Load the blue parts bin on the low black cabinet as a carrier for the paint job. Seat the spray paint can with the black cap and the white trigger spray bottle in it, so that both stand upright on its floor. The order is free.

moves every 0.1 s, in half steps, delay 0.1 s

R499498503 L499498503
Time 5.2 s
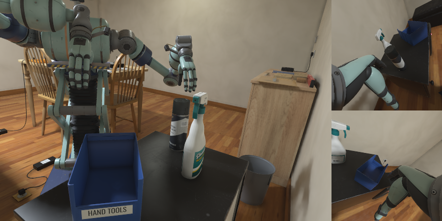C518 R441530416499600500523500403096t515488623i521606624m504606625r487607622e354476425 L526542481500600501477499597096t515512623i521394624m504394625r487393622e516545568

L502498496498496504500t500497501i500503501m500504500r500504500
R499498503 L508498483493492512500t500495501m500502500r500505500
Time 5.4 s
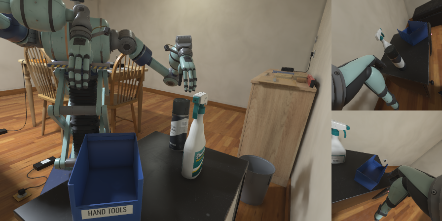C518 R441530416499600500523501403096t515488623i521606624m504606625r487607622e354476425 L527542480499600500476499597096t515512623i521395624m504394625r487394622e516545567

L512498471490486518500t500480504i500511503m500506501
L516496461486482523500t500499500i500501500m500502500r500501500
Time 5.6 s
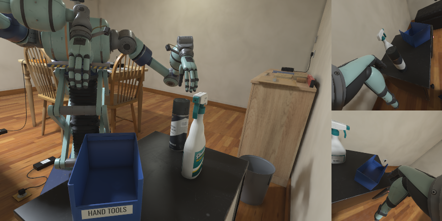C518 R441530416499600500523501403096t515488623i521606624m504606625r487607622e354476425 L528542477493600497472501596092t515505625i521399626m504397625r488398622e517546566

L517494456483480525500t500503500i500500499
L516494451484478527500i500497499
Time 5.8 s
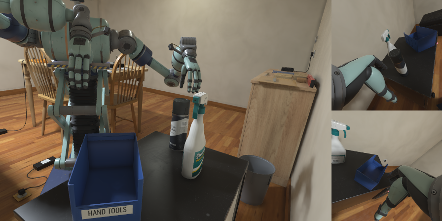C518 R441530416499600500523501403096t515488623i521606624m504606625r487607622e354476425 L529541472484598490465503593090t515505625i521400626m504399626r488398622e517546563

L515496453484478527500i500499500
L515494453484478527500
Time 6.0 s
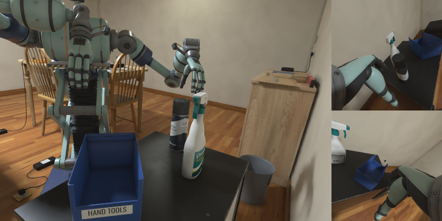C518 R441530416499600500523501403096t515488623i521606624m504606625r487607622e354476425 L530541466476596484457504590094t515508624i521399625m504398625r488398622e518547561

L510496453482478528500
L507498452482478528500
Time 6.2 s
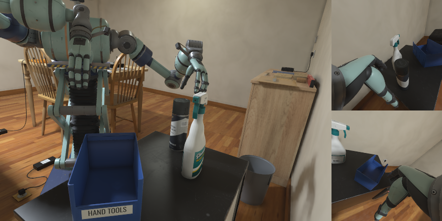C518 R441530416499600500523501403096t515488623i521606624m504606625r487607622e354476425 L531540460468591476449505586094t515508624i521399626m504398625r488398622e519548558

L502510456484478527500
L498524461484478527500
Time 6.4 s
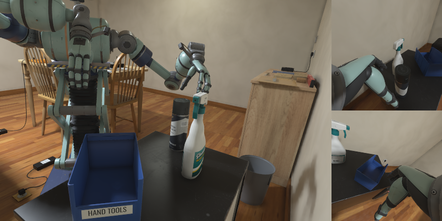C518 R441530416499600500523501403096t515488623i521606624m504606625r487607622e354476425 L532541455461586468442504581094t515508624i521399626m504398625r488398622e518550555

L498536471483478525500
L499540479485480524500
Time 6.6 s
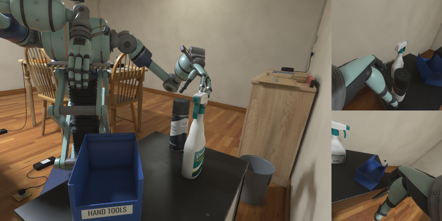C518 R441530416499600500523501403096t515488623i521606624m504606625r487607622e354476425 L531544450456580460435503576094t515508624i521399626m504398625r488398622e514554555

L500536488489484519500
L500528493491488513500
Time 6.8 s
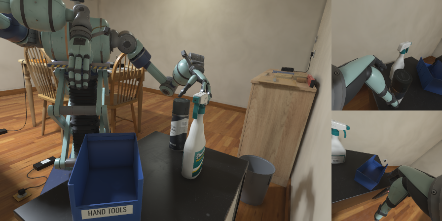C518 R441530416499600500523501403096t515488623i521606624m504606625r487607622e354476425 L531548448452575453431501572094t515508624i521399626m504398625r488398622e510559554

L499516498495494508500
hold
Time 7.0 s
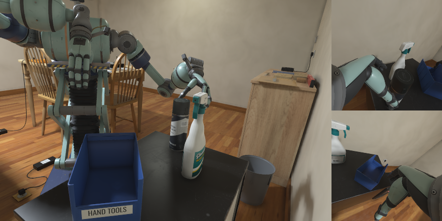C518 R441530416499600500523501403096t515488623i521606624m504606625r487607622e354476425 L531550448451572451429500570094t515508624i521399626m504398625r488398622e508561554

hold
hold
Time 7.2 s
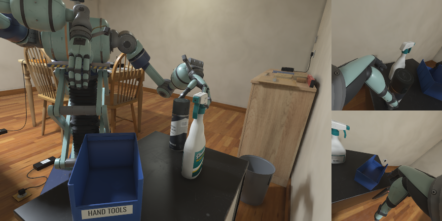C518 R441530416499600500523501403096t515488623i521606624m504606625r487607622e354476425 L531550448451572451429500570094t515508624i521399626m504398625r488398622e508561554

hold
hold
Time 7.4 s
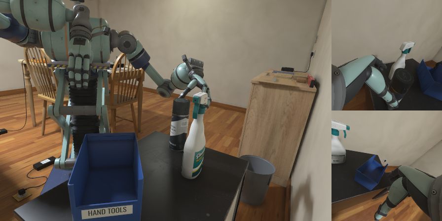C518 R441530416499600500523501403096t515488623i521606624m504606625r487607622e354476425 L531550448451572451429500570094t515508624i521399626m504398625r488398622e508561554

L500496504
hold
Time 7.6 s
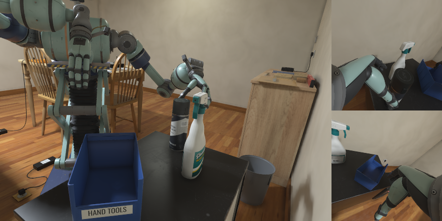C518 R441530416499600500523501403096t515488623i521606624m504606625r487607622e354476425 L531550448451572451429500570094t515508624i521399626m504398625r488398622e508561554

hold
L496502500
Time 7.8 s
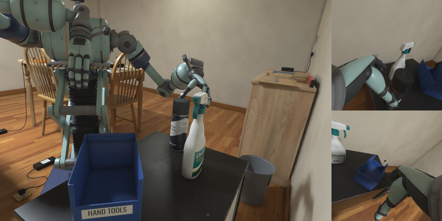C518 R441530416499600500523501403096t515488623i521606624m504606625r487607622e354476425 L531550448451572451429500570094t515508624i521399626m504398625r488398622e508560554

L487512491
L480526480
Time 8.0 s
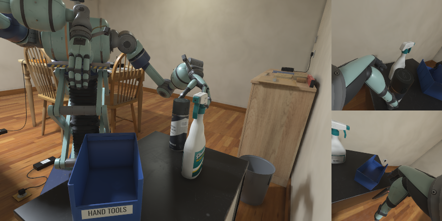C518 R441530416499600500523501403096t515488623i521606624m504606625r487607622e354476425 L530551447451572451429500570094t515508624i521399626m504398625r488398622e508561554

L472540471498500501500
L468546468
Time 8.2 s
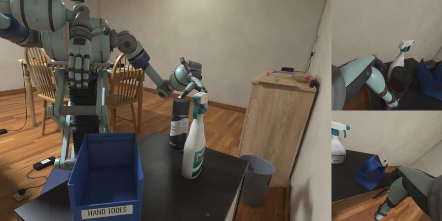C518 R441530416499600500523501403096t515488623i521606624m504606625r487607622e354476425 L527555444451572450429500570094t515508624i521399626m504398625r488398622e506563553

L470542472
L476534477
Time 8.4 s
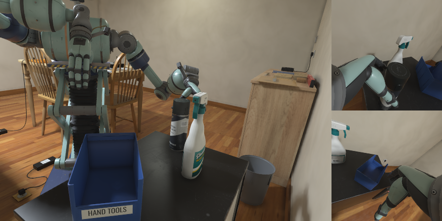C518 R441530416499600500523501403096t515488623i521606624m504606625r487607622e354476425 L524560440451572450429500570094t515508624i521399626m504398625r488398622e504565552

L483524485
L486518490
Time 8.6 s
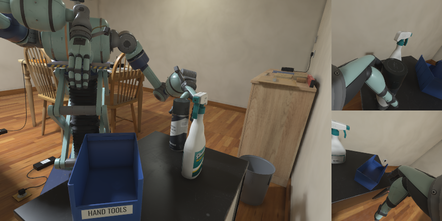C518 R441530416499600500523501403096t515488623i521606624m504606625r487607622e354476425 L522563438451572450429500570094t515508624i521399626m504398625r488398622e503566551

L492508495
hold
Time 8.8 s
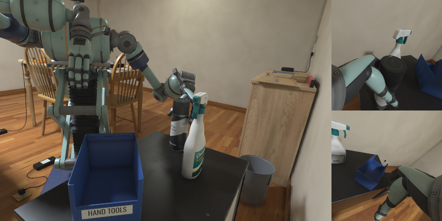C518 R441530416499600500523501403096t515488623i521606624m504606625r487607622e354476425 L521564437451572450429500570094t515508624i521399626m504398625r488398622e502567551

hold
L499498503
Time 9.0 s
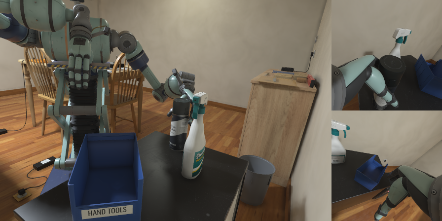C518 R441530416499600500523501403096t515488623i521606624m504606625r487607622e354476425 L521564437451572450429500570094t515508624i521399626m504398625r488398622e502567551

Lt500499500i500501500m500502500r500502500
Lt500495500i500504500m500505500r500505500
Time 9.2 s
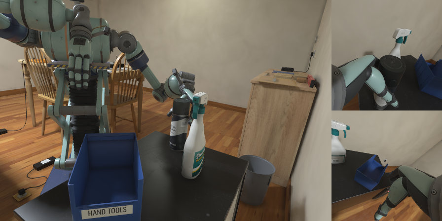C518 R441530416499600500523501403096t515488623i521606624m504606625r487607622e354476425 L521564437451572450429500570094t515508624i521399626m504399625r488398622e502567551

Li500504500r500505500
Lt500496500i500504500m500505500r500505500
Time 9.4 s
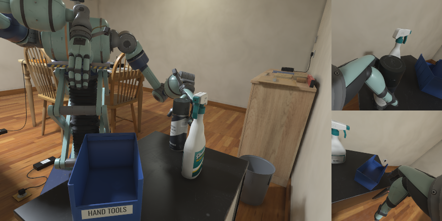C518 R441530416499600500523501403096t515488623i521606624m504606625r487607622e354476425 L521564437451572450429500570086t515504625i521403626m504402625r488402622e502567551

Lt500496500i500503500m500505500r500505500
Lt500495500i500503500m500505500r500505500
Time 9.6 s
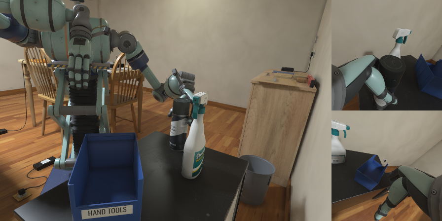C518 R441530416499600500523501403096t515488623i521606624m504606625r487607622e354476425 L521564437451572450429500570082t515502625i521405626m504405625r488405622e502567551

Li500503500m500505500r500505500
Lt500496500i500503500m500505500r500505500
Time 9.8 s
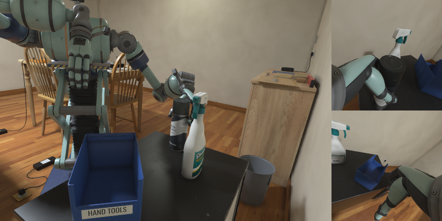C518 R441530416499600500523501403096t515488623i521606624m504606625r487607622e354476425 L521564437451572450429500570076t515498625i521407626m504408625r488408622e502567551

Lt500496500i500503500m500505500r500505500
Lt500496500i500503500m500505500r500505500
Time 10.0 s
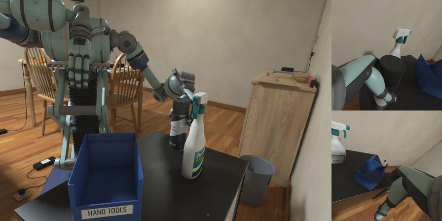C518 R441530416499600500523501403096t515488623i521606624m504606625r487607622e354476425 L521564437451572450429500570072t515497625i521408626m504411625r488411622e502567551

Lt500496500i500503500m500505500r500505500
Lt500496500i500503500m500505500r500505500
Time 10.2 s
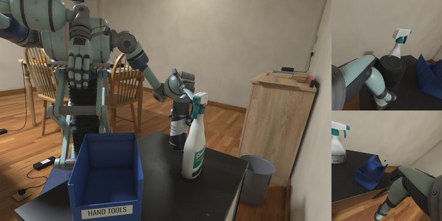C518 R441530416499600500523501403096t515488623i521606624m504606625r487607622e354476425 L521564437451572450429500570067t515494625i521410626m504414625r488414622e502567551

Lt500496500i500503500m499500500r500505500
Lt500496500i500503500m500499500r500505500
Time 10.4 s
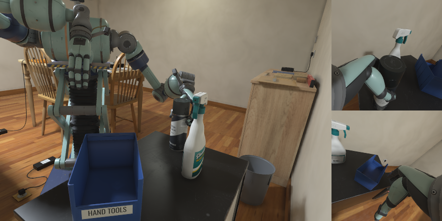C518 R441530416499600500523501403096t515488623i521606624m504606625r487607622e354476425 L521564437451572450429500570064t515493624i521412626m504415625r488417622e502567551

Lt500501500i500503500r500505500
Li500503500r500501500
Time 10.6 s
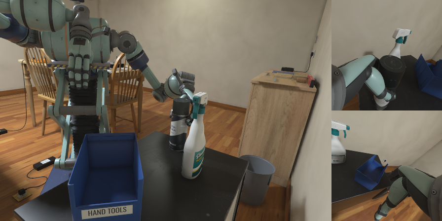C518 R441530416499600500523501403096t515488623i521606624m504606625r487607622e354476425 L521564437451572450429500570064t515493624i521414626m504414625r488419622e502567551

Li500504500
Lr500499500
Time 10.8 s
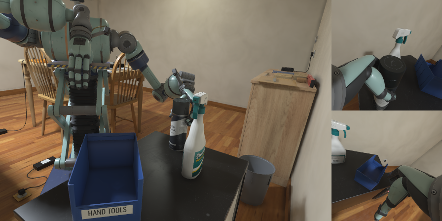C518 R441530416499600500523501403096t515488623i521606624m504606625r487607622e354476425 L521564437451572450429500570064t515494624i521416626m504414625r488419622e502567551

Li500504500
Lt500491500m500503500r500501500
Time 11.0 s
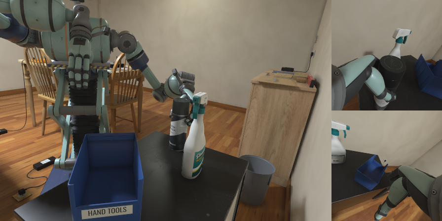C518 R441530416499600500523501403096t515488623i521606624m504606625r487607622e354476425 L521564437451572450429500570064t515494624i521417626m504414625r488419622e502567551

Lt501474497i500513498m500508499r500503500
Lt503459491i499522496m500512498r500506499
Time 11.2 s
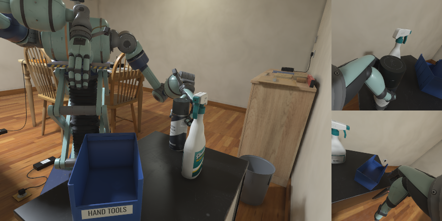C518 R441530416499600500523501403096t515488623i521606624m504606625r487607622e354476425 L521564437451572450429500570060t515492625i521417626m504415625r488419622e502567551

L499496503t503456489i499525496m500512498r500507499
L499482503t503455487i499528494m500515497
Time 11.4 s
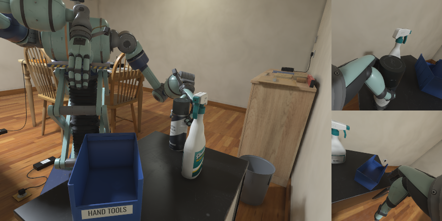C518 R441530416499600500523501403096t515488623i521606624m504606625r487607622e354476425 L521564437451572450429500570059t516490624i521417625m504416625r487420621e502567551

L497464499t503455487
L492440491r501507499
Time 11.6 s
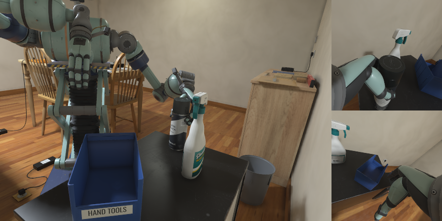C518 R441530416499600500523501403096t515488623i521606624m504606625r487607622e354476425 L521561437451572450429500570058t516490624i520417625m503416625r487420621e503566550

L484424482500504500500m501515497
L472416468500508500500
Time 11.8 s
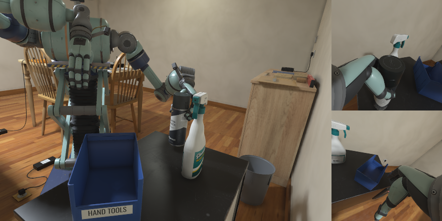C518 R441530416499600500523501403096t515488623i521606624m504606625r487607622e354476425 L519554435451572451429500571058t516490625i520417625m503416625r487420621e507564546

L463416457500510500500
L454420447498510501500
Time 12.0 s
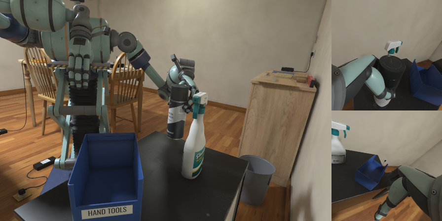C518 R441530416499600500523501403096t515488623i521606624m504606625r487607622e354476425 L516546430449572453432500573058t516490625i520418625m503416625r487420621e512560539

L451428439498510501500
L447436432498510501500
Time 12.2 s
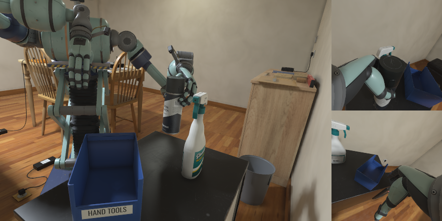C518 R441530416499600500523501403096t515488623i521606624m504606625r487607622e354476425 L510538423447572455435500576058t516490625i520418625m503416625r487420621e516556531

L445442429499510498500e507470389
L442450425500510500500
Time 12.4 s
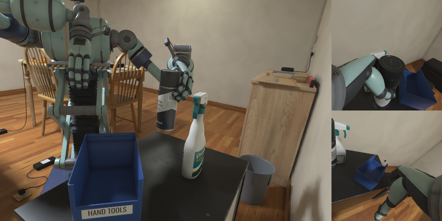C518 R441530416499600500523501403096t515488623i521606624m504606625r487607622e354476425 L505533416446572457438500578058t516490625i520418625m503416625r487420621e518553520

L443456422498510501500
L442460421498510501500
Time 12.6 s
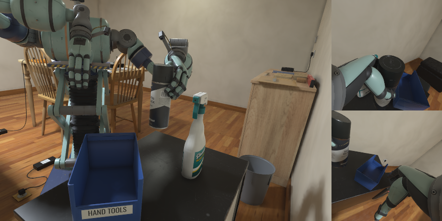C518 R441530416499600500523501403096t515488623i521606624m504606625r487607622e354476425 L498528407444572459441500580058t516490625i520418625m503416625r487420621e517550510

L443464418498510501500t502455487
L443470415498510501500
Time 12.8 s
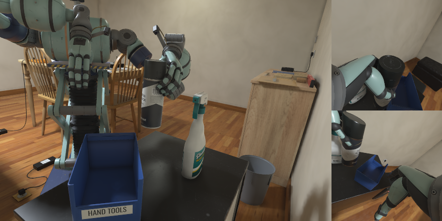C518 R441530416499600500523501403096t515488623i521606624m504606625r487607622e354476425 L492525398442572461444499583058t516490625i520418625m503416625r487420621e514547500

L442476414497510499500
L443482411497510499500
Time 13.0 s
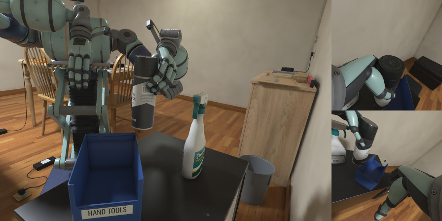C518 R441530416499600500523501403096t515488623i521606624m504606625r487607622e354476425 L487523389441572463447500585058t515490625i520418625m503416625r487420621e511544490

L446486409498510501500
L451494408498510501500
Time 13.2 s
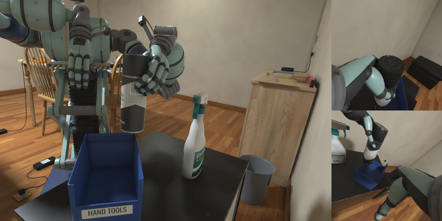C518 R441530416499600500523501403096t515488623i521606624m504606625r487607622e354476425 L481522379439572466450500587058t515490625i520418625m503416625r487420621e506541482

L453502409498510501500
L460510416497508499500
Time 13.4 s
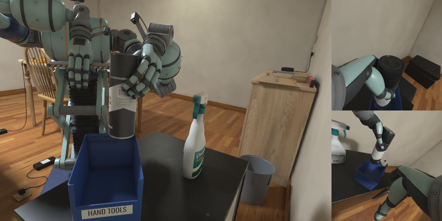C518 R441530416499600500523501403096t515488623i521606624m504606625r487607622e354476425 L476522369438572468454499589058t515490625i520418625m503416625r487420621e501537474

L469512425497508499500
L479514442498506501500
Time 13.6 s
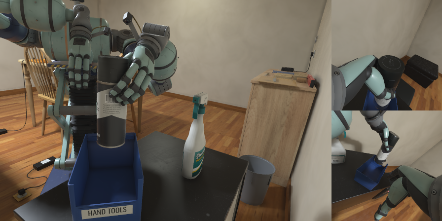C518 R441530416499600500523501403096t515488623i521606624m504606625r487607622e354476425 L473524360438572470457500590058t515490625i520418625m503416625r487420621e496534469

L486512459
L493508481
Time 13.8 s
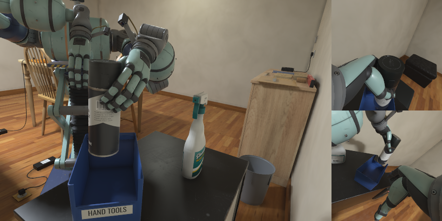C518 R441530416499600500523501403096t515488623i521606624m504606625r487607622e354476425 L471526355437572471458500591058t515490625i520418625m503416625r487420621e493532466

hold
hold
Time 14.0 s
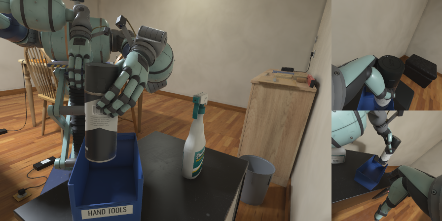C518 R441530416499600500523501403096t515488623i521606624m504606625r487607622e354476425 L471526354437572471458500591058t515490625i520418625m503416625r487420621e493532466

L500494504
hold
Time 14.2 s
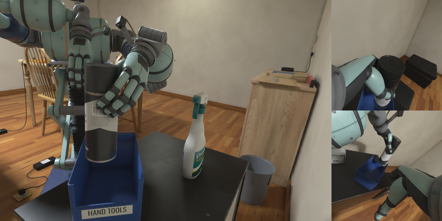C518 R441530416499600500523501403096t515488623i521606624m504606625r487607622e354476425 L471526354437572470458500591058t515490625i520418625m503416625r487420621e493532466

L500498504
L499518506499502498500t501455487
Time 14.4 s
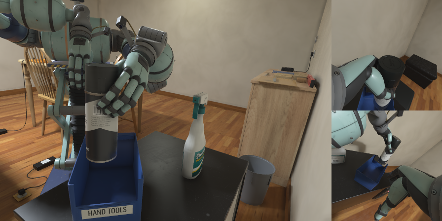C518 R441530416499600500523501403096t515488623i521606624m504606625r487607622e354476425 L471526354437572470458500591058t515490625i520418625m503416625r487420621e493532466

L498544504501502497500
L498572504501502497500
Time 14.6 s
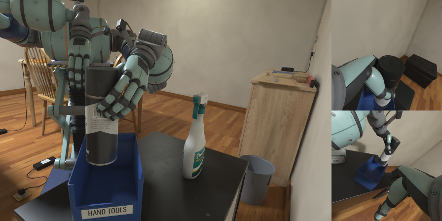C518 R441530416499600500523501403096t515488623i521606624m504606625r487607622e354476425 L471531354437572471458500591058t514490624i520418625m503416625r487420621e492534467

L498588504
L499596506
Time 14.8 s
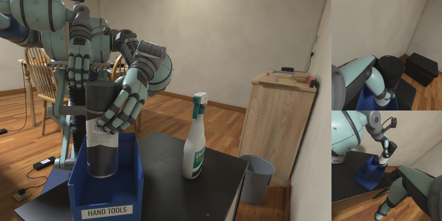C518 R441530416499600500523501403096t515488623i521606624m504606625r487607622e354476425 L471541354437573471459501591058t514490624i520418625m503416625r487420621e492539469

L500592504500500500500
L500578504
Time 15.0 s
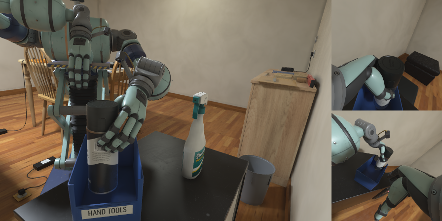C518 R441530416499600500523501403096t515488623i521606624m504606625r487607622e354476425 L471551354437573472459500591058t514490624i520418625m503416625r487420621e490543471

L500560504
L500540504
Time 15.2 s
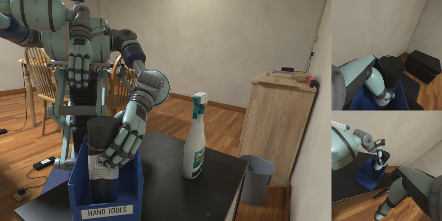C518 R441530416499600500523501403096t515488623i521606624m504606625r487607622e354476425 L471558354437573472459500591058t513490624i520418625m503416625r487420621e489546472

L499524506
L499512506t504455487
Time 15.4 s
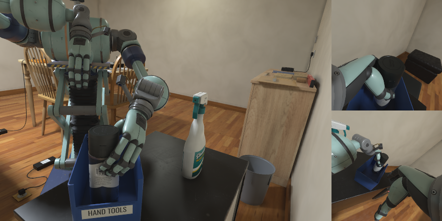C518 R441530416499600500523501403096t515488623i521606624m504606625r487607622e354476425 L471562354437572472459500591058t513490624i520418625m503416625r487420621e489547473

L499508506
L499506506
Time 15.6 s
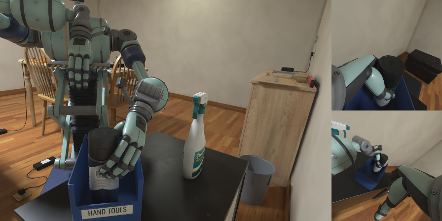C518 R441530416499600500523501403096t515488623i521606624m504606625r487607622e354476425 L471563354437572471459501591058t515490625i520418625m504416625r487420621e489547473

hold
hold
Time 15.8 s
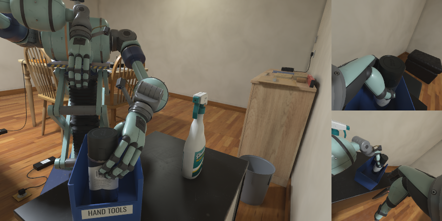C518 R441530416499600500523501403096t515488623i521606624m504606625r487607622e354476425 L471563354437572471459501591058t516490625i521418625m504416625r487420621e489547473

L500496504500500500500
hold
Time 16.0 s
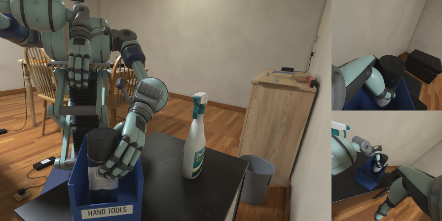C518 R441530416499600500523501403096t515488623i521606624m504606625r487607622e354476425 L471563354437572471459501591058t516490625i521418625m504416625r487420621e489547473

hold
hold
L499494506
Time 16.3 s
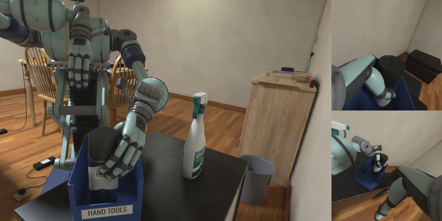C518 R441530416499600500523501403096t515488623i521606624m504606625r487607622e354476425 L471562354437572471459501591058t516490625i520418625m504416625r487420621e489547473

hold
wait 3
L499498503t500476497i500514499m501508499r500503500
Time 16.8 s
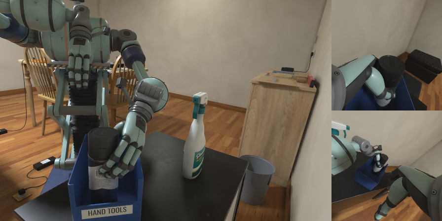C518 R441530416499600500523501403096t515488623i521606624m504606625r487607622e354476425 L471562354437572471459501591058t515490625i520418625m504416625r487420621e489547473

Lt501500500i500501500m500501500r500501500
Lt500501500i500499500m500499500r500499500
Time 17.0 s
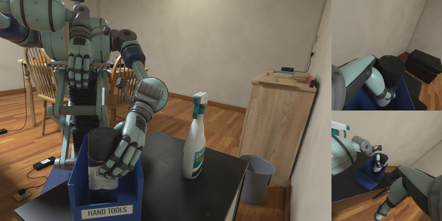C518 R441530416499600500523501403096t515488623i521606624m504606625r487607622e354476425 L471563354437572471459501591060t516491625i521417625m504416625r487420621e489547473

Lr500499500
Lt500499500i500499500m500499500r500498500
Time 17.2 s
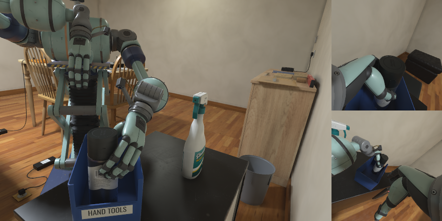C518 R441530416499600500523501403096t515488623i521606624m504606625r487607622e354476425 L471563354437572471459501591063t516493625i521416625m504415625r487419621e489547473

Lt500499500i500499500m500499500r500498500
Lt500503500i500495500m500495500r500495500
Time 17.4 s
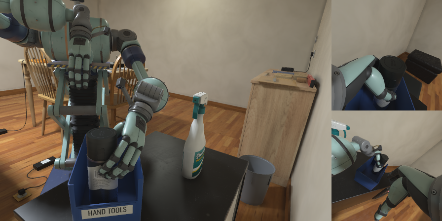C518 R441530416499600500523501403096t515488623i521606624m504606625r487607622e354476425 L471563354437572471459501591064t516494624i521416625m504415625r487418621e489547473

Lt499507499i500492500m500492500r500492500
Lt499509499i500490500m500489500r500490500
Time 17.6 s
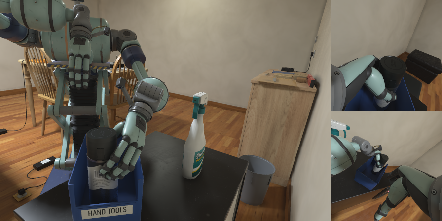C518 R441530416499600500523501403096t515488623i521606624m504606625r487607622e354476425 L471563354437572471459501591070t516496624i521412625m504411625r487414621e489547473

Lt499508500i500489500m500489500r500489500
Lt500504500i500494500m500493500
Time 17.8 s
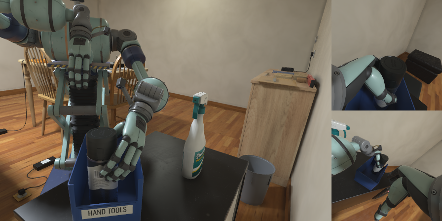C518 R441530416499600500523501403096t515488623i521606624m504606625r487607622e354476425 L471563354437572471459501591084t515502624i521405626m504404625r487407622e489547473

Li500498500m500498500
L502494506t500499500i500502500
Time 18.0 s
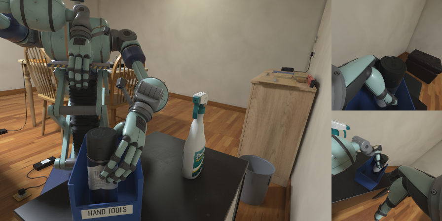C518 R441530416499600500523501403096t515488623i521606624m504606625r487607622e354476425 L471563354437572471459501591087t515504624i521402626m504401625r487404621e489547473

L508492509502500499500m500502500
L518482512m500503500
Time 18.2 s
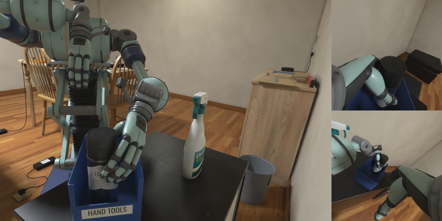C518 R441530416499600500523501403096t515488623i521606624m504606625r487607622e354476425 L472562355437573472459501591086t515503624i521404626m504401625r487403621e489547473

L527468516
L539450520
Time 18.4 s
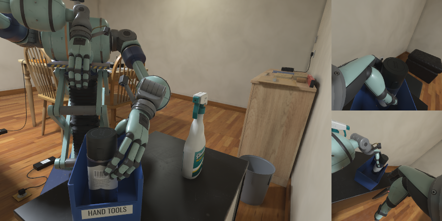C518 R441530416499600500523501403096t515488623i521606624m504606625r487607622e354476425 L474559356438573472459500591085t515503624i521404626m504403625r487403621e491546474

L551434524500498500500
L562426527502492496500
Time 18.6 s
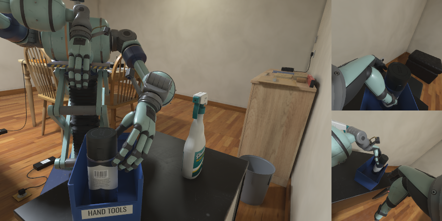C518 R441530416499600500523501403096t515488623i521606624m504606625r487607622e354476425 L480553358438573471458500591084t515503624i521404626m504404625r487403621e495544475

L567424526506484491500
L568424525507478488500
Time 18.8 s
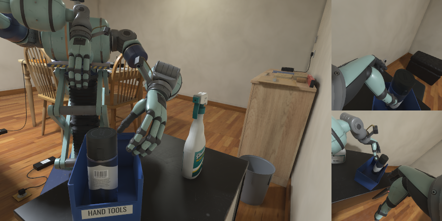C518 R441530416499600500523501403096t515488623i521606624m504606625r487607622e354476425 L487545361442575470454500589084t515503624i521404626m504404625r487403621e499541476

L569426527509476487500
L571430533510474486500
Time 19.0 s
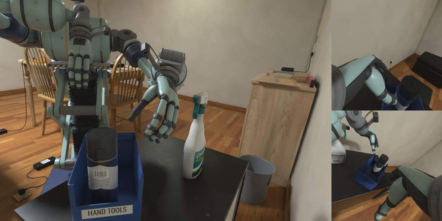C518 R441530416499600500523501403096t515488623i521606624m504606625r487607622e354476425 L495538363448579467446500584084t515503624i521404626m504404625r487403621e502537476

L571434537510474486500
L571438544510474486500
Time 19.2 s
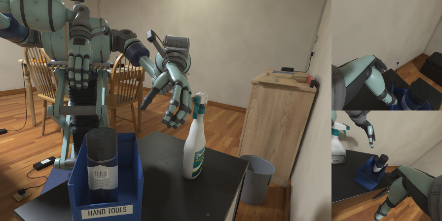C518 R441530416499600500523501403096t515488623i521606624m504606625r487607622e354476425 L503531366456582465438500578084t515503624i521404626m504404625r487403621e506533477

L571444552509474485500
L571452562509472485500
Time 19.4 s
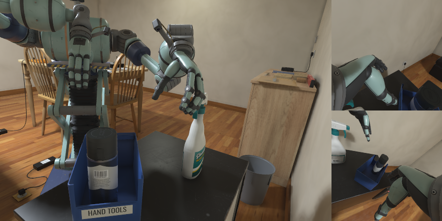C518 R441530416499600500523501403096t515488623i521606624m504606625r487607622e354476425 L511525372464586464430501572084t515503624i521404626m504404625r487403621e509530478

L566460569510474486500
L560468578510474486500
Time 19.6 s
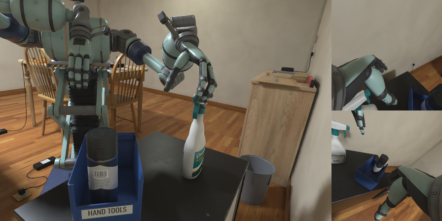C518 R441530416499600500523501403096t515488623i521606624m504606625r487607622e354476425 L519521379472589464423502564084t515503624i521404626m504404625r487403621e513528481

L554478584510474486500
L545488585510474486500e530492535
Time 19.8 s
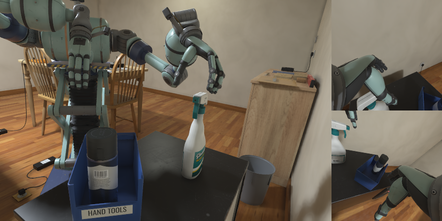C518 R441530416499600500523501403096t515488623i521606624m504606625r487607622e354476425 L525519387480591464418504556084t515503624i521404626m504404625r487403621e517528486

L537494581509478487500e527496535
L528500570508482490500
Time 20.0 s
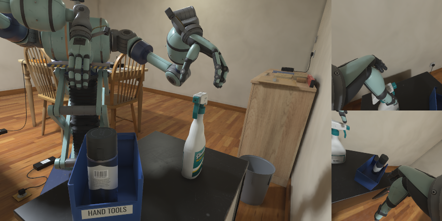C518 R441530416499600500523501403096t515488623i521606624m504606625r487607622e354476425 L529518396488593466413507549084t515503624i521404626m504404625r487403621e521527491

L517504553507486493500
L509502532504492495500
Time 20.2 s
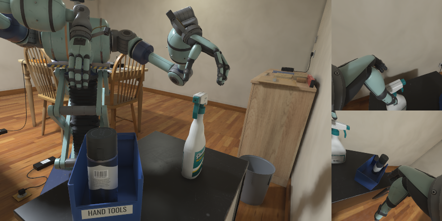C518 R441530416499600500523501403096t515488623i521606624m504606625r487607622e354476425 L532519402492594467411508544084t515503624i521404626m504404625r487403621e523528494

L503500515502496499500
hold
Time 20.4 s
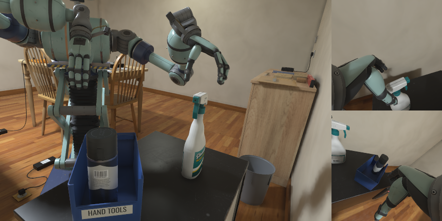C518 R441530416499600500523501403096t515488623i521606624m504606625r487607622e354476425 L532519403494594468410509543084t515503624i521404626m504404625r487403621e523528495

hold
L497520492502502499500t500497500i500501500m500502500r500502500
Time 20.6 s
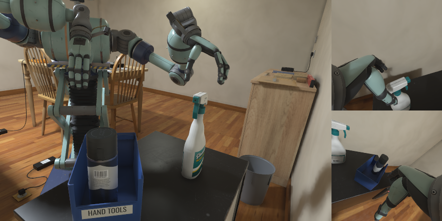C518 R441530416499600500523501403096t515488623i521606624m504606625r487607622e354476425 L532519403493594468410508543084t515503624i521404626m504404625r487403621e523528495

L496542483503502498500t500493500i500505500m500505500r500506500
L494554480503500498500t500490500i500508500m500508500r500509500
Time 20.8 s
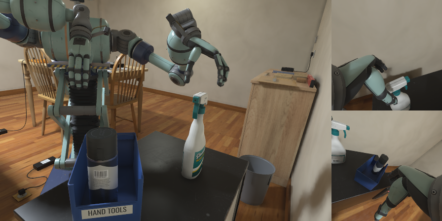C518 R441530416499600500523501403096t515488623i521606624m504606625r487607622e354476425 L532523401494595469410508544080t515500624i521405626m504406625r487406621e522529495

L496550483t500489500i500510500m500510500r500510500
L495540489502500499500t500489500i500510500m500511500r500511500
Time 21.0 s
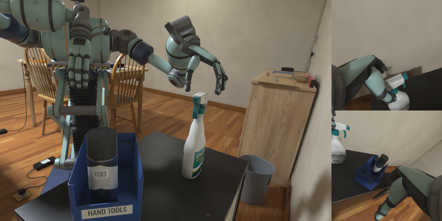C518 R441530416499600500523501403096t515488623i521606624m504606625r487607622e354476425 L532529399494595470410508543067t515494624i521412626m504412625r487412621e521532495

L497528495t500495500i500505500m500505500r500505500
L499512498t500496500i500504500m500505500r500505500
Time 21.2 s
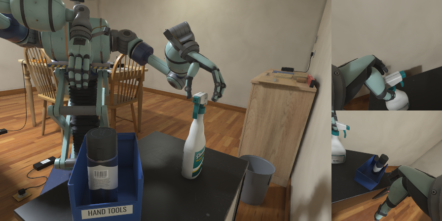C518 R441530416499600500523501403096t515488623i521606624m504606625r487607622e354476425 L531532398495595471410508544056t515488624i521417626m504418625r487418621e521533495

Lt500498500m500501500
L499498503t501484498i500510499m500505499
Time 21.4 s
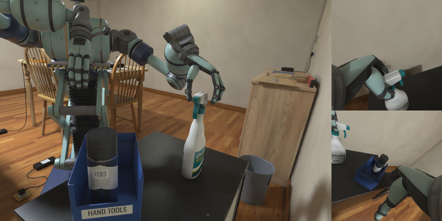C518 R441530416499600500523501403096t515488623i521606624m504606625r487607622e354476425 L531533398495595471410508544054t515487624i521418626m504419625r487419621e521533495

Lt500499500i500502500m500502500
Lt500495500i500504500m500503500r500503500
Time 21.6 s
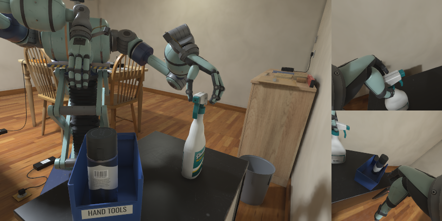C518 R441530416499600500523501403096t515488623i521606624m504606625r487607622e354476425 L531533398495595471410508544042t516479623i521424625m504421625r487420621e521533495

Lt499503501m500501500r500501500
Lt500497500i500505500m500504500r500504500
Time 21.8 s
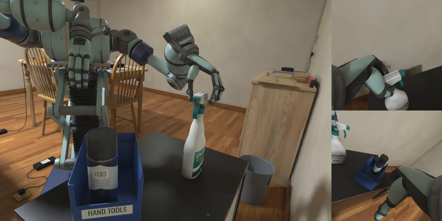C518 R441530416499600500523501403096t515488623i521606624m504606625r487607622e354476425 L531533398495595470410508544043t515481624i521423625m504422625r487422621e521533495

Lt500497500i500505500m500505500r500505500
Lt500496500i500505500
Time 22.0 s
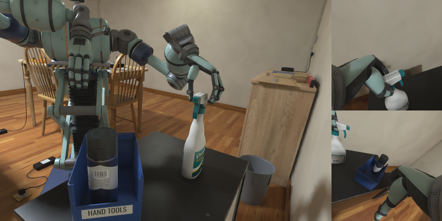C518 R441530416499600500523501403096t515488623i521606624m504606625r487607622e354476425 L531533398495595470410508544039t515480624i521427625m504425625r487424622e521533495

Lt500497500i500505500m500505500r500505500
Lt500497500i500505500m500505500r500505500
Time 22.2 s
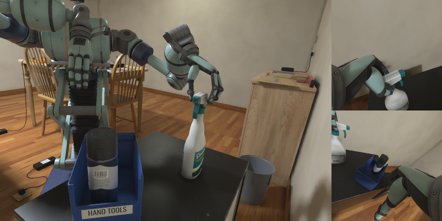C518 R441530416499600500523501403096t515488623i521606624m504606625r487607622e354476425 L531533398495595470410508544034t515477624i521429625m504427625r487427622e521533495

Lt500497500i500505500m500505500r500505500
Lt500497500i500505500m500505500r500505500
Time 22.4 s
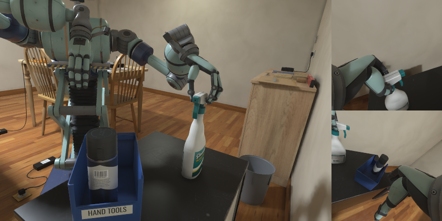C518 R441530416499600500523501403096t515488623i521606624m504606625r487607622e354476425 L531533398495595470410508544029t515476624i521433625m504431625r487430622e521533495

Lt500497500i500505500m500505500r500505500
Lt500497500i500505500m500505500r500505500
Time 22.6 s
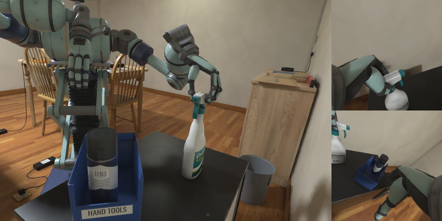C518 R441530416499600500523501403096t515488623i521606624m504606625r487607622e354476425 L531533398495595470410508544025t515474624i521436626m504434625r487433622e521533495

Lt500496500i500505500m500505500r500505500
Lt500496500i501500500m500505500r500505500
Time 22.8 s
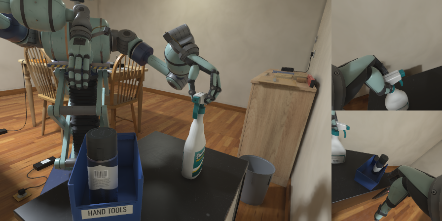C518 R441530416499600500523501403096t515488623i521606624m504606625r487607622e354476425 L531533398495595470410509544022t515473624i521437626m504436625r487436622e521533495

Lt500499500i500503499m500501500r500505500
Lt501488497i500508498m500502499r501502499
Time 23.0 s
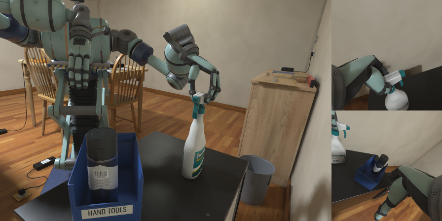C518 R441530416499600500523501403096t515488623i521606624m504606625r487607622e354476425 L531533398495595470410509544022t515474625i521437626m504437626r487438622e521533495

Lt502477492i499514495m500505497r501503499
L499496503t503471489i499517494m501507497r501504499
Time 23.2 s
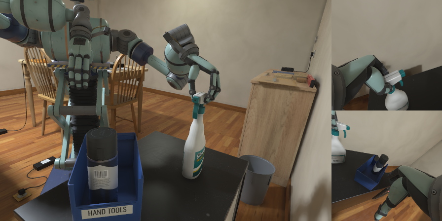C518 R441530416499600500523501403096t515488623i521606624m504606625r487607622e354476425 L531533398495595470410508544019t516472624i521438626m504438625r488438622e521533495

L498482501r500504499
L497464502498502501500t502472490i499518493m501508497
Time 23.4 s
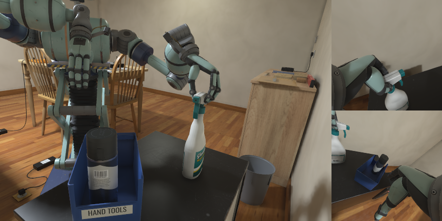C518 R441530416499600500523501403096t515488623i521606624m504606625r487607622e354476425 L531533398494596471410508544019t516471624i520438626m504438625r488439622e521533495

L498442504498506501500r500504498
L496426505498510501500
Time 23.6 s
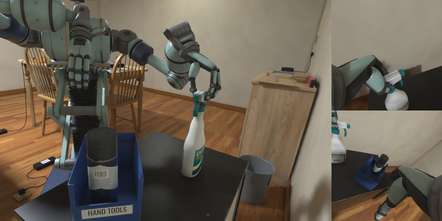C518 R441530416499600501523501403096t515488623i521606624m504606625r487607622e354476425 L531528398494595471411508545018t516472624i520438626m504438625r487439622e521531493

L494416506497514499500
L492420505499518498500
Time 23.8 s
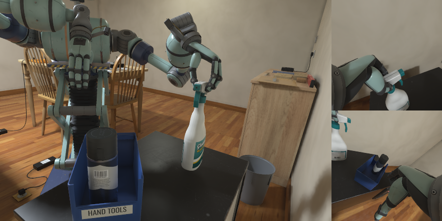C518 R441530416499600500523501403096t515488623i521606624m504606625r487607622e354476425 L531520398492595471414508550018t516472624i519438626m504439625r487440621e521527491

L488424503500522500500
L483428499500528500500e495462474
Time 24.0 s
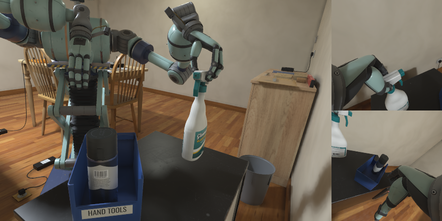C518 R441530416499600500523501403096t515488623i521606624m504606625r487607622e354476425 L530513398490595472418508556018t516472624i519438626m504439625r487440621e521523489

L478430500498532501500e495464477
L474436500498534501500e492468477
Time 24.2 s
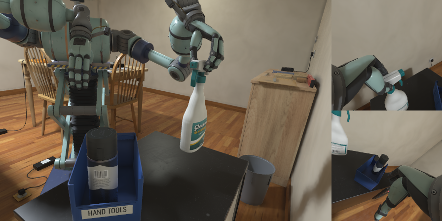C518 R441530416499600500523501403096t515488623i521606624m504606625r487607622e354476425 L528506397487595473425508566018t516472624i519438626m504439625r487440621e522519488

L467442497498536501500e489468472
L461448494500536500500
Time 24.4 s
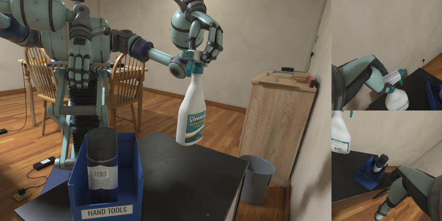C518 R441530416499600500523501403096t515488623i521606624m504606625r487607622e354476425 L524501397483595475434508575018t516472624i519438625m504439625r487440621e522516486

L455454493499536498500
L450460492497538499500m500507497r501502500
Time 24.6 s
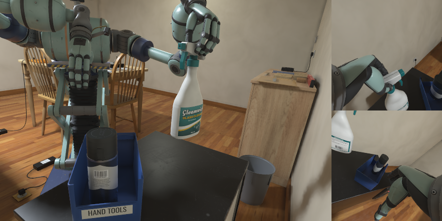C518 R441530416499600500523501403096t515488623i521606624m504606625r487607622e354476425 L520497395481595477445508583018t516472624i519438626m504439625r487440621e520514484

L444468491498538501500
L440474488498536501500
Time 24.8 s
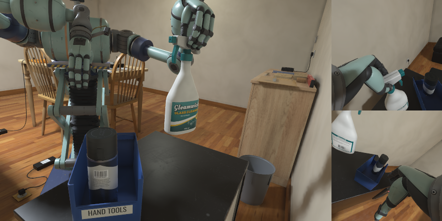C518 R441530416499600500523501403096t515488623i521606624m504606625r487607622e354476425 L514494394477595480457509590018t515472624i519438625m504439625r488439622e519512481

L439480487500536500500
L436484486500536500500
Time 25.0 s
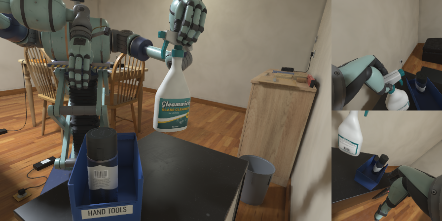C518 R441530416499600500523501403096t515488623i521606624m504606625r487607622e354476425 L508493392475595483469508595018t516472624i519438626m504439625r488439622e517511478

L434488486498536501500r500504499
L434492486498538501500
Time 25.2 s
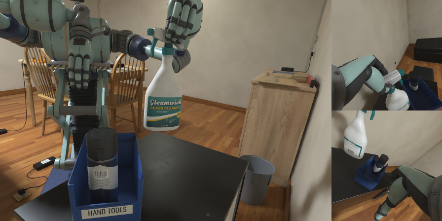C518 R441530416499600500523501403096t515488623i521606624m504606625r487607622e354476425 L501492390473595487482508598018t516472624i519438626m504439625r488440622e514510475

L434494483498538501500
L433492481498536501500
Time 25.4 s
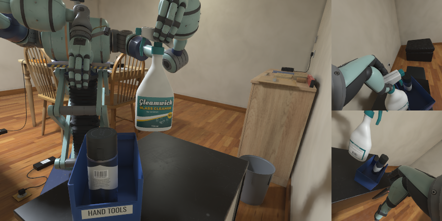C518 R441530416499600500523501403096t515488623i521606624m504606625r487607622e354476425 L494492388471595491496509600018t516472624i519438626m504439625r488440622e511509472

L433492481500536500500
L437492479500536500500
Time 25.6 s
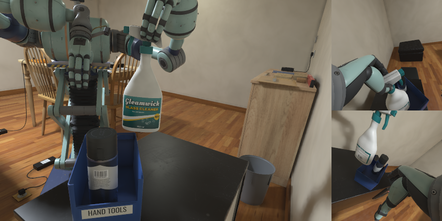C518 R441530416499600500523501403096t515488623i521606624m504606625r487607622e354476425 L487492386470595495509508599018t516472624i519438625m504439625r488440622e508508469

L440494481497532499500
L446498482497530499500
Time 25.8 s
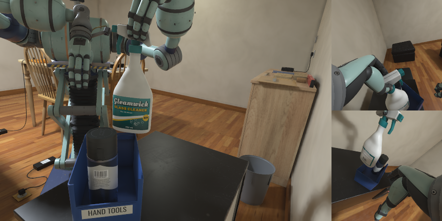C518 R441530416499600500523501403096t515488623i521606624m504606625r487607622e354476425 L481492383470595498522509597018t516472624i519438626m504439625r488440622e504507466

L451500484498528501500
L457500485498524501500
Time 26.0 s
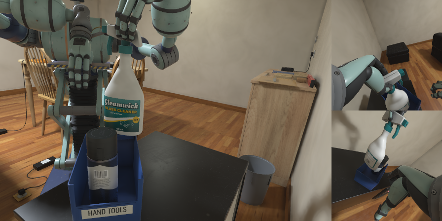C518 R441530416499600500523501403096t515488623i521606624m504606625r487607622e354476425 L476493381470595501532509594018t516472624i519438625m504439625r488440622e500505463

L466500491500518500500
L475498495500512500500
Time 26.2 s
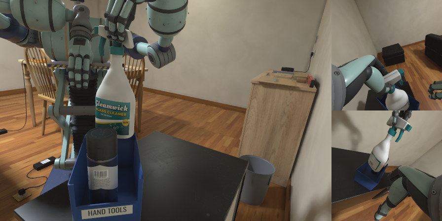C518 R441530416499600500523501403096t515488623i521606624m504606625r487607622e354476425 L472494379470595504539509592018t516472624i519438625m504439625r488440622e498504461

L484496498500510500500
L488496500t501472489
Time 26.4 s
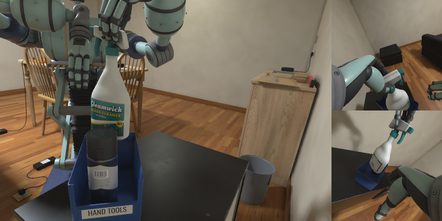C518 R441530416499600500523501403096t515488623i521606624m504606625r487607622e354476425 L470494378470595505542508590018t516472624i519438625m504439625r488440622e496503460

L492494503498504501500
hold
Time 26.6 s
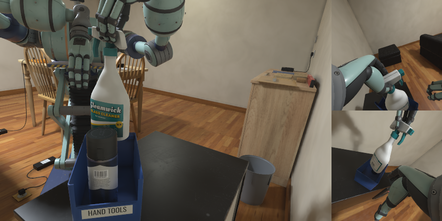C518 R441530416499600500523501403096t515488623i521606624m504606625r487607622e354476425 L469494378470595505544509590018t515472624i519438626m504439625r488440622e496503460

L499492506500500500500
hold
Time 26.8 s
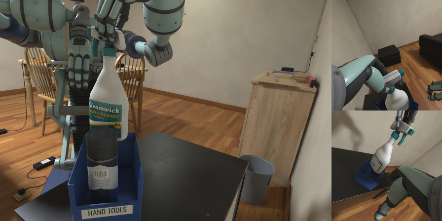C518 R441530416499600500523501403096t515488623i521606624m504606625r487607622e354476425 L469494378470595505544509589018t515472624i519438625m504439625r488440622e496503460

L499496506
L500518504
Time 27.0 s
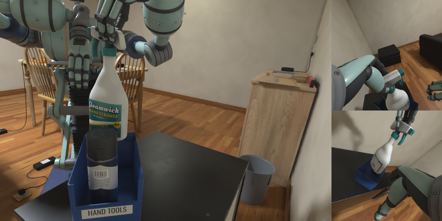C518 R441530416499600500523501403096t515488623i521606624m504606625r487607622e354476425 L469494378470595505544509590018t515472624i519438626m504439625r488440622e496503460

L500544504
L499570503
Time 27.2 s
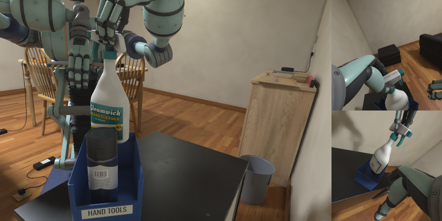C518 R441530416499600500523501403096t515488623i521606624m504606625r487607622e354476425 L469499378470595505544508590018t515472624i519438626m504439625r488440622e496507461

L499584503500500500500
L500592504
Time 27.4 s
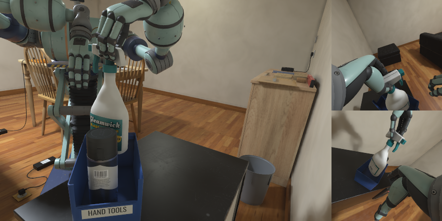C518 R441530416499600500523501403096t515488623i521606624m504606625r487607622e354476425 L469509378470595506544508590018t515472624i519438626m504439625r488440622e497514462

L500590504
L500578504499500498500
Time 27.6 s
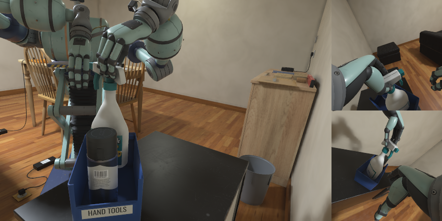C518 R441530416499600500523501403096t515488623i521606624m504606625r487607622e354476425 L470520378470595506544508590018t515472624i519438626m504439625r488440622e498521465

L500560504
L499538506
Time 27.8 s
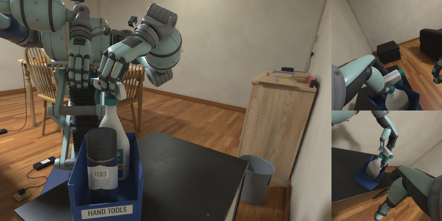C518 R441530416499600500523501403096t515488623i521606624m504606625r487607622e354476425 L470527378471596505544508590018t515472624i519438626m504439625r488440622e498526467

L499520506
L499510506
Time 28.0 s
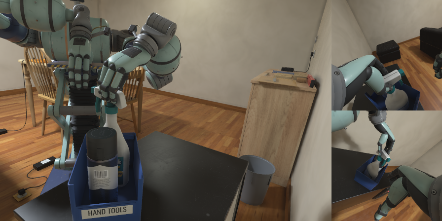C518 R441530416499600500523501403096t515488623i521606624m504606625r487607622e354476425 L470531378471596505544508589018t515472624i519438626m504439625r488440622e498528467

L499506506
L499502506
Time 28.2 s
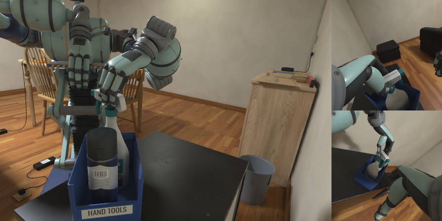C518 R441530416499600500523501403096t515488623i521606624m504606625r487607622e354476425 L469532378471596505544509589018t515471624i519438626m504439625r488440622e498529468

hold
hold
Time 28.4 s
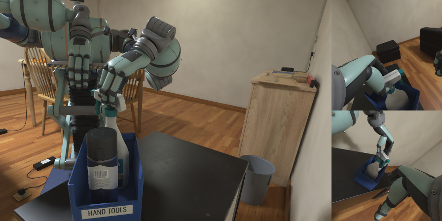C518 R441530416499600500523501403096t515488623i521606624m504606625r487607622e354476425 L469532378471596505544509589019t516472624i520438626m504438625r488440622e498529468

L499502503t500479493i501514496m500505499
Lt500493499i501505499m500502500r500501500
Lt500501500i499500500m500499500r500499500
Li499499500
Lt499500499m500499499r500499500
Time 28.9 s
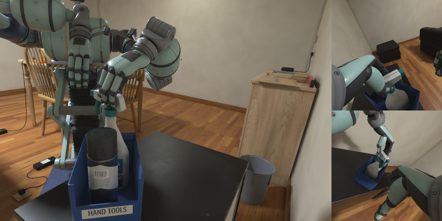C518 R441530416499600500523501403096t515488623i521606624m504606625r487607622e354476425 L469532378471596505544509589021t516473625i520437626m504438625r488439622e498529468

Lt499500500i500499500m500499500r500499500
Lt499502500i500497499m500497500r500497500
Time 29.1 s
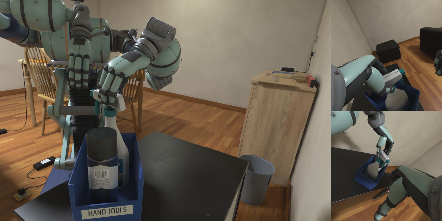C518 R441530416499600500523501403096t515488623i521606624m504606625r487607622e354476425 L469532378471596505544508589022t516474624i519436626m504437625r488438622e498529468

Lt499506500i500493499m500492500r500492500
Lt500508500i501489499m500490500r500490500
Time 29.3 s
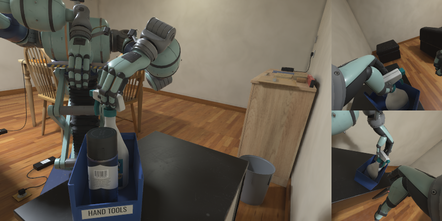C518 R441530416499600500523501403096t515488623i521606624m504606625r487607622e354476425 L469532378471596505544508589025t515475624i519434626m504435625r488437622e498529468

L499494503t500509500i501489500m500489500r500487500
L502488503t500510500i501490500m500489500r500488500
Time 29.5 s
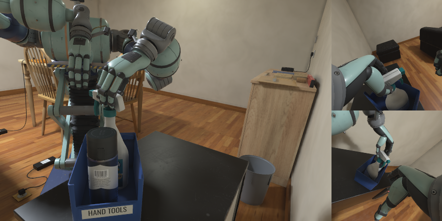C518 R441530416499600500523501403096t515488623i521606624m504606625r487607622e354476425 L470532378471596505544508589037t515480624i520427625m504428625r488430622e498529468

L504476502t500510500i501490500m500489500r500487499
L508462502t500511500i501490500m500489500r500488499
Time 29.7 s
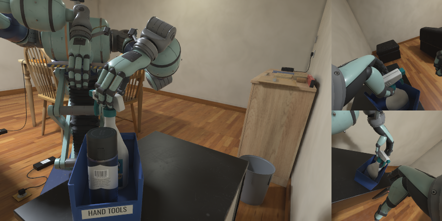C518 R441530416499600500523501403096t515488623i521606624m504606625r487607622e354476425 L470531378471596505544508589049t515486624i520421625m504421625r488422622e498528467

L513448501t500511500i500489500m500489500r500488500
L517432501t500512500i500489500m500489500r500489500
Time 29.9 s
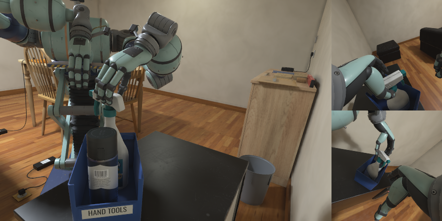C518 R441530416499600500523501403096t515488623i521606624m504606625r487607622e354476425 L471527378471596505544508589063t515492624i521414625m504415625r487414621e498524466

L516424506t500512500i500489500m500489500r500489500
L504422521t500511500i500492501m500489500r500490500
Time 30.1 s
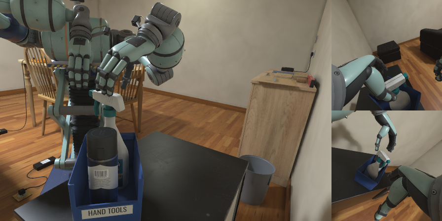C518 R441530416499600500523501403096t515488623i521606624m504606625r487607622e354476425 L473519377471596505544508590077t515500625i521407625m504408625r487407622e499519465

L492424536t500506500i500493500
L480428551
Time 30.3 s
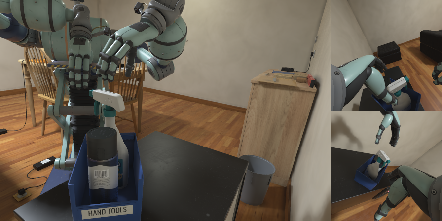C518 R441530416499600500523501403096t515488623i521606624m504606625r487607622e354476425 L473512380471596505544508590092t515507624i521401626m504401625r487400622e500516464

L475436557e507480500
L476450551
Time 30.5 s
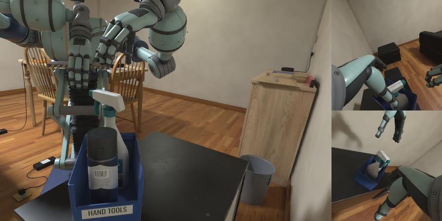C518 R441530416499600500523501403096t515488623i521606624m504606625r487607622e354476425 L471504385471596505544508590094t515508624i521399626m504399625r487399622e501515465

L480462539
R499500503 L488480522
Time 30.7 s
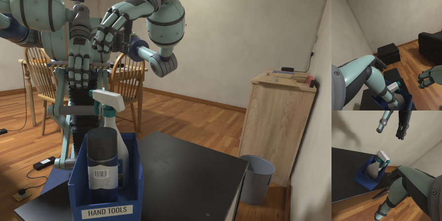C518 R441530416499600500523501403096t515488623i521606624m504606625r487607622e354476425 L469500390471596505544508590094t515508624i521398625m504399625r487399622e502514466

L494492509
hold
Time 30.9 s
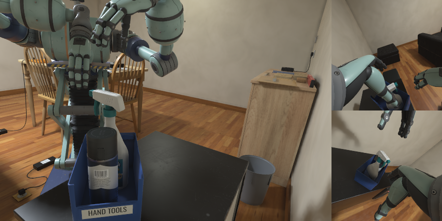C518 R441530416499600500523501403096t515488623i521606624m504606625r487607622e354476425 L468498391471596505543508590094t515508624i521398625m504399625r487399622e502514465

hold
hold
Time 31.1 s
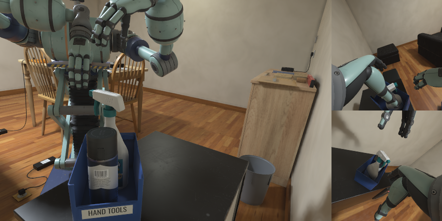C518 R441530416499600500523501403096t515488623i521606624m504606625r487607622e354476425 L468498391471596505544508590094t515508624i521398625m504399625r487399622e502514465

hold
hold
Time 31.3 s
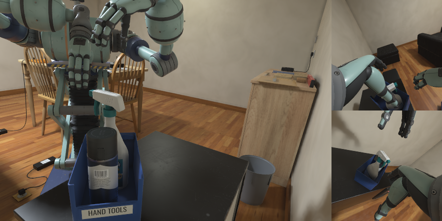C518 R441530416499600500523501403096t515488623i521606624m504606625r487607622e354476425 L468498391471596505544508590094t515508624i521398625m504399625r487399622e502514465

hold
hold
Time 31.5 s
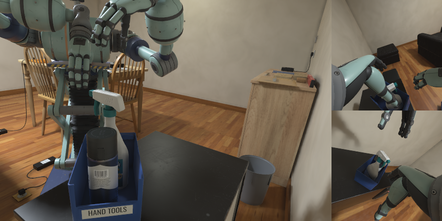C518 R441530416499600500523501403096t515488623i521606624m504606625r487607622e354476425 L468498391471596505544508590094t515508624i521398625m504399625r487399622e502514465

hold
hold
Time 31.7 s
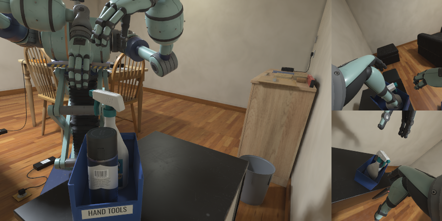C518 R441530416499600500523501403096t515488623i521606624m504606625r487607622e354476425 L468498391471596505544508590094t515508624i521398625m504399625r487399622e502514465

done
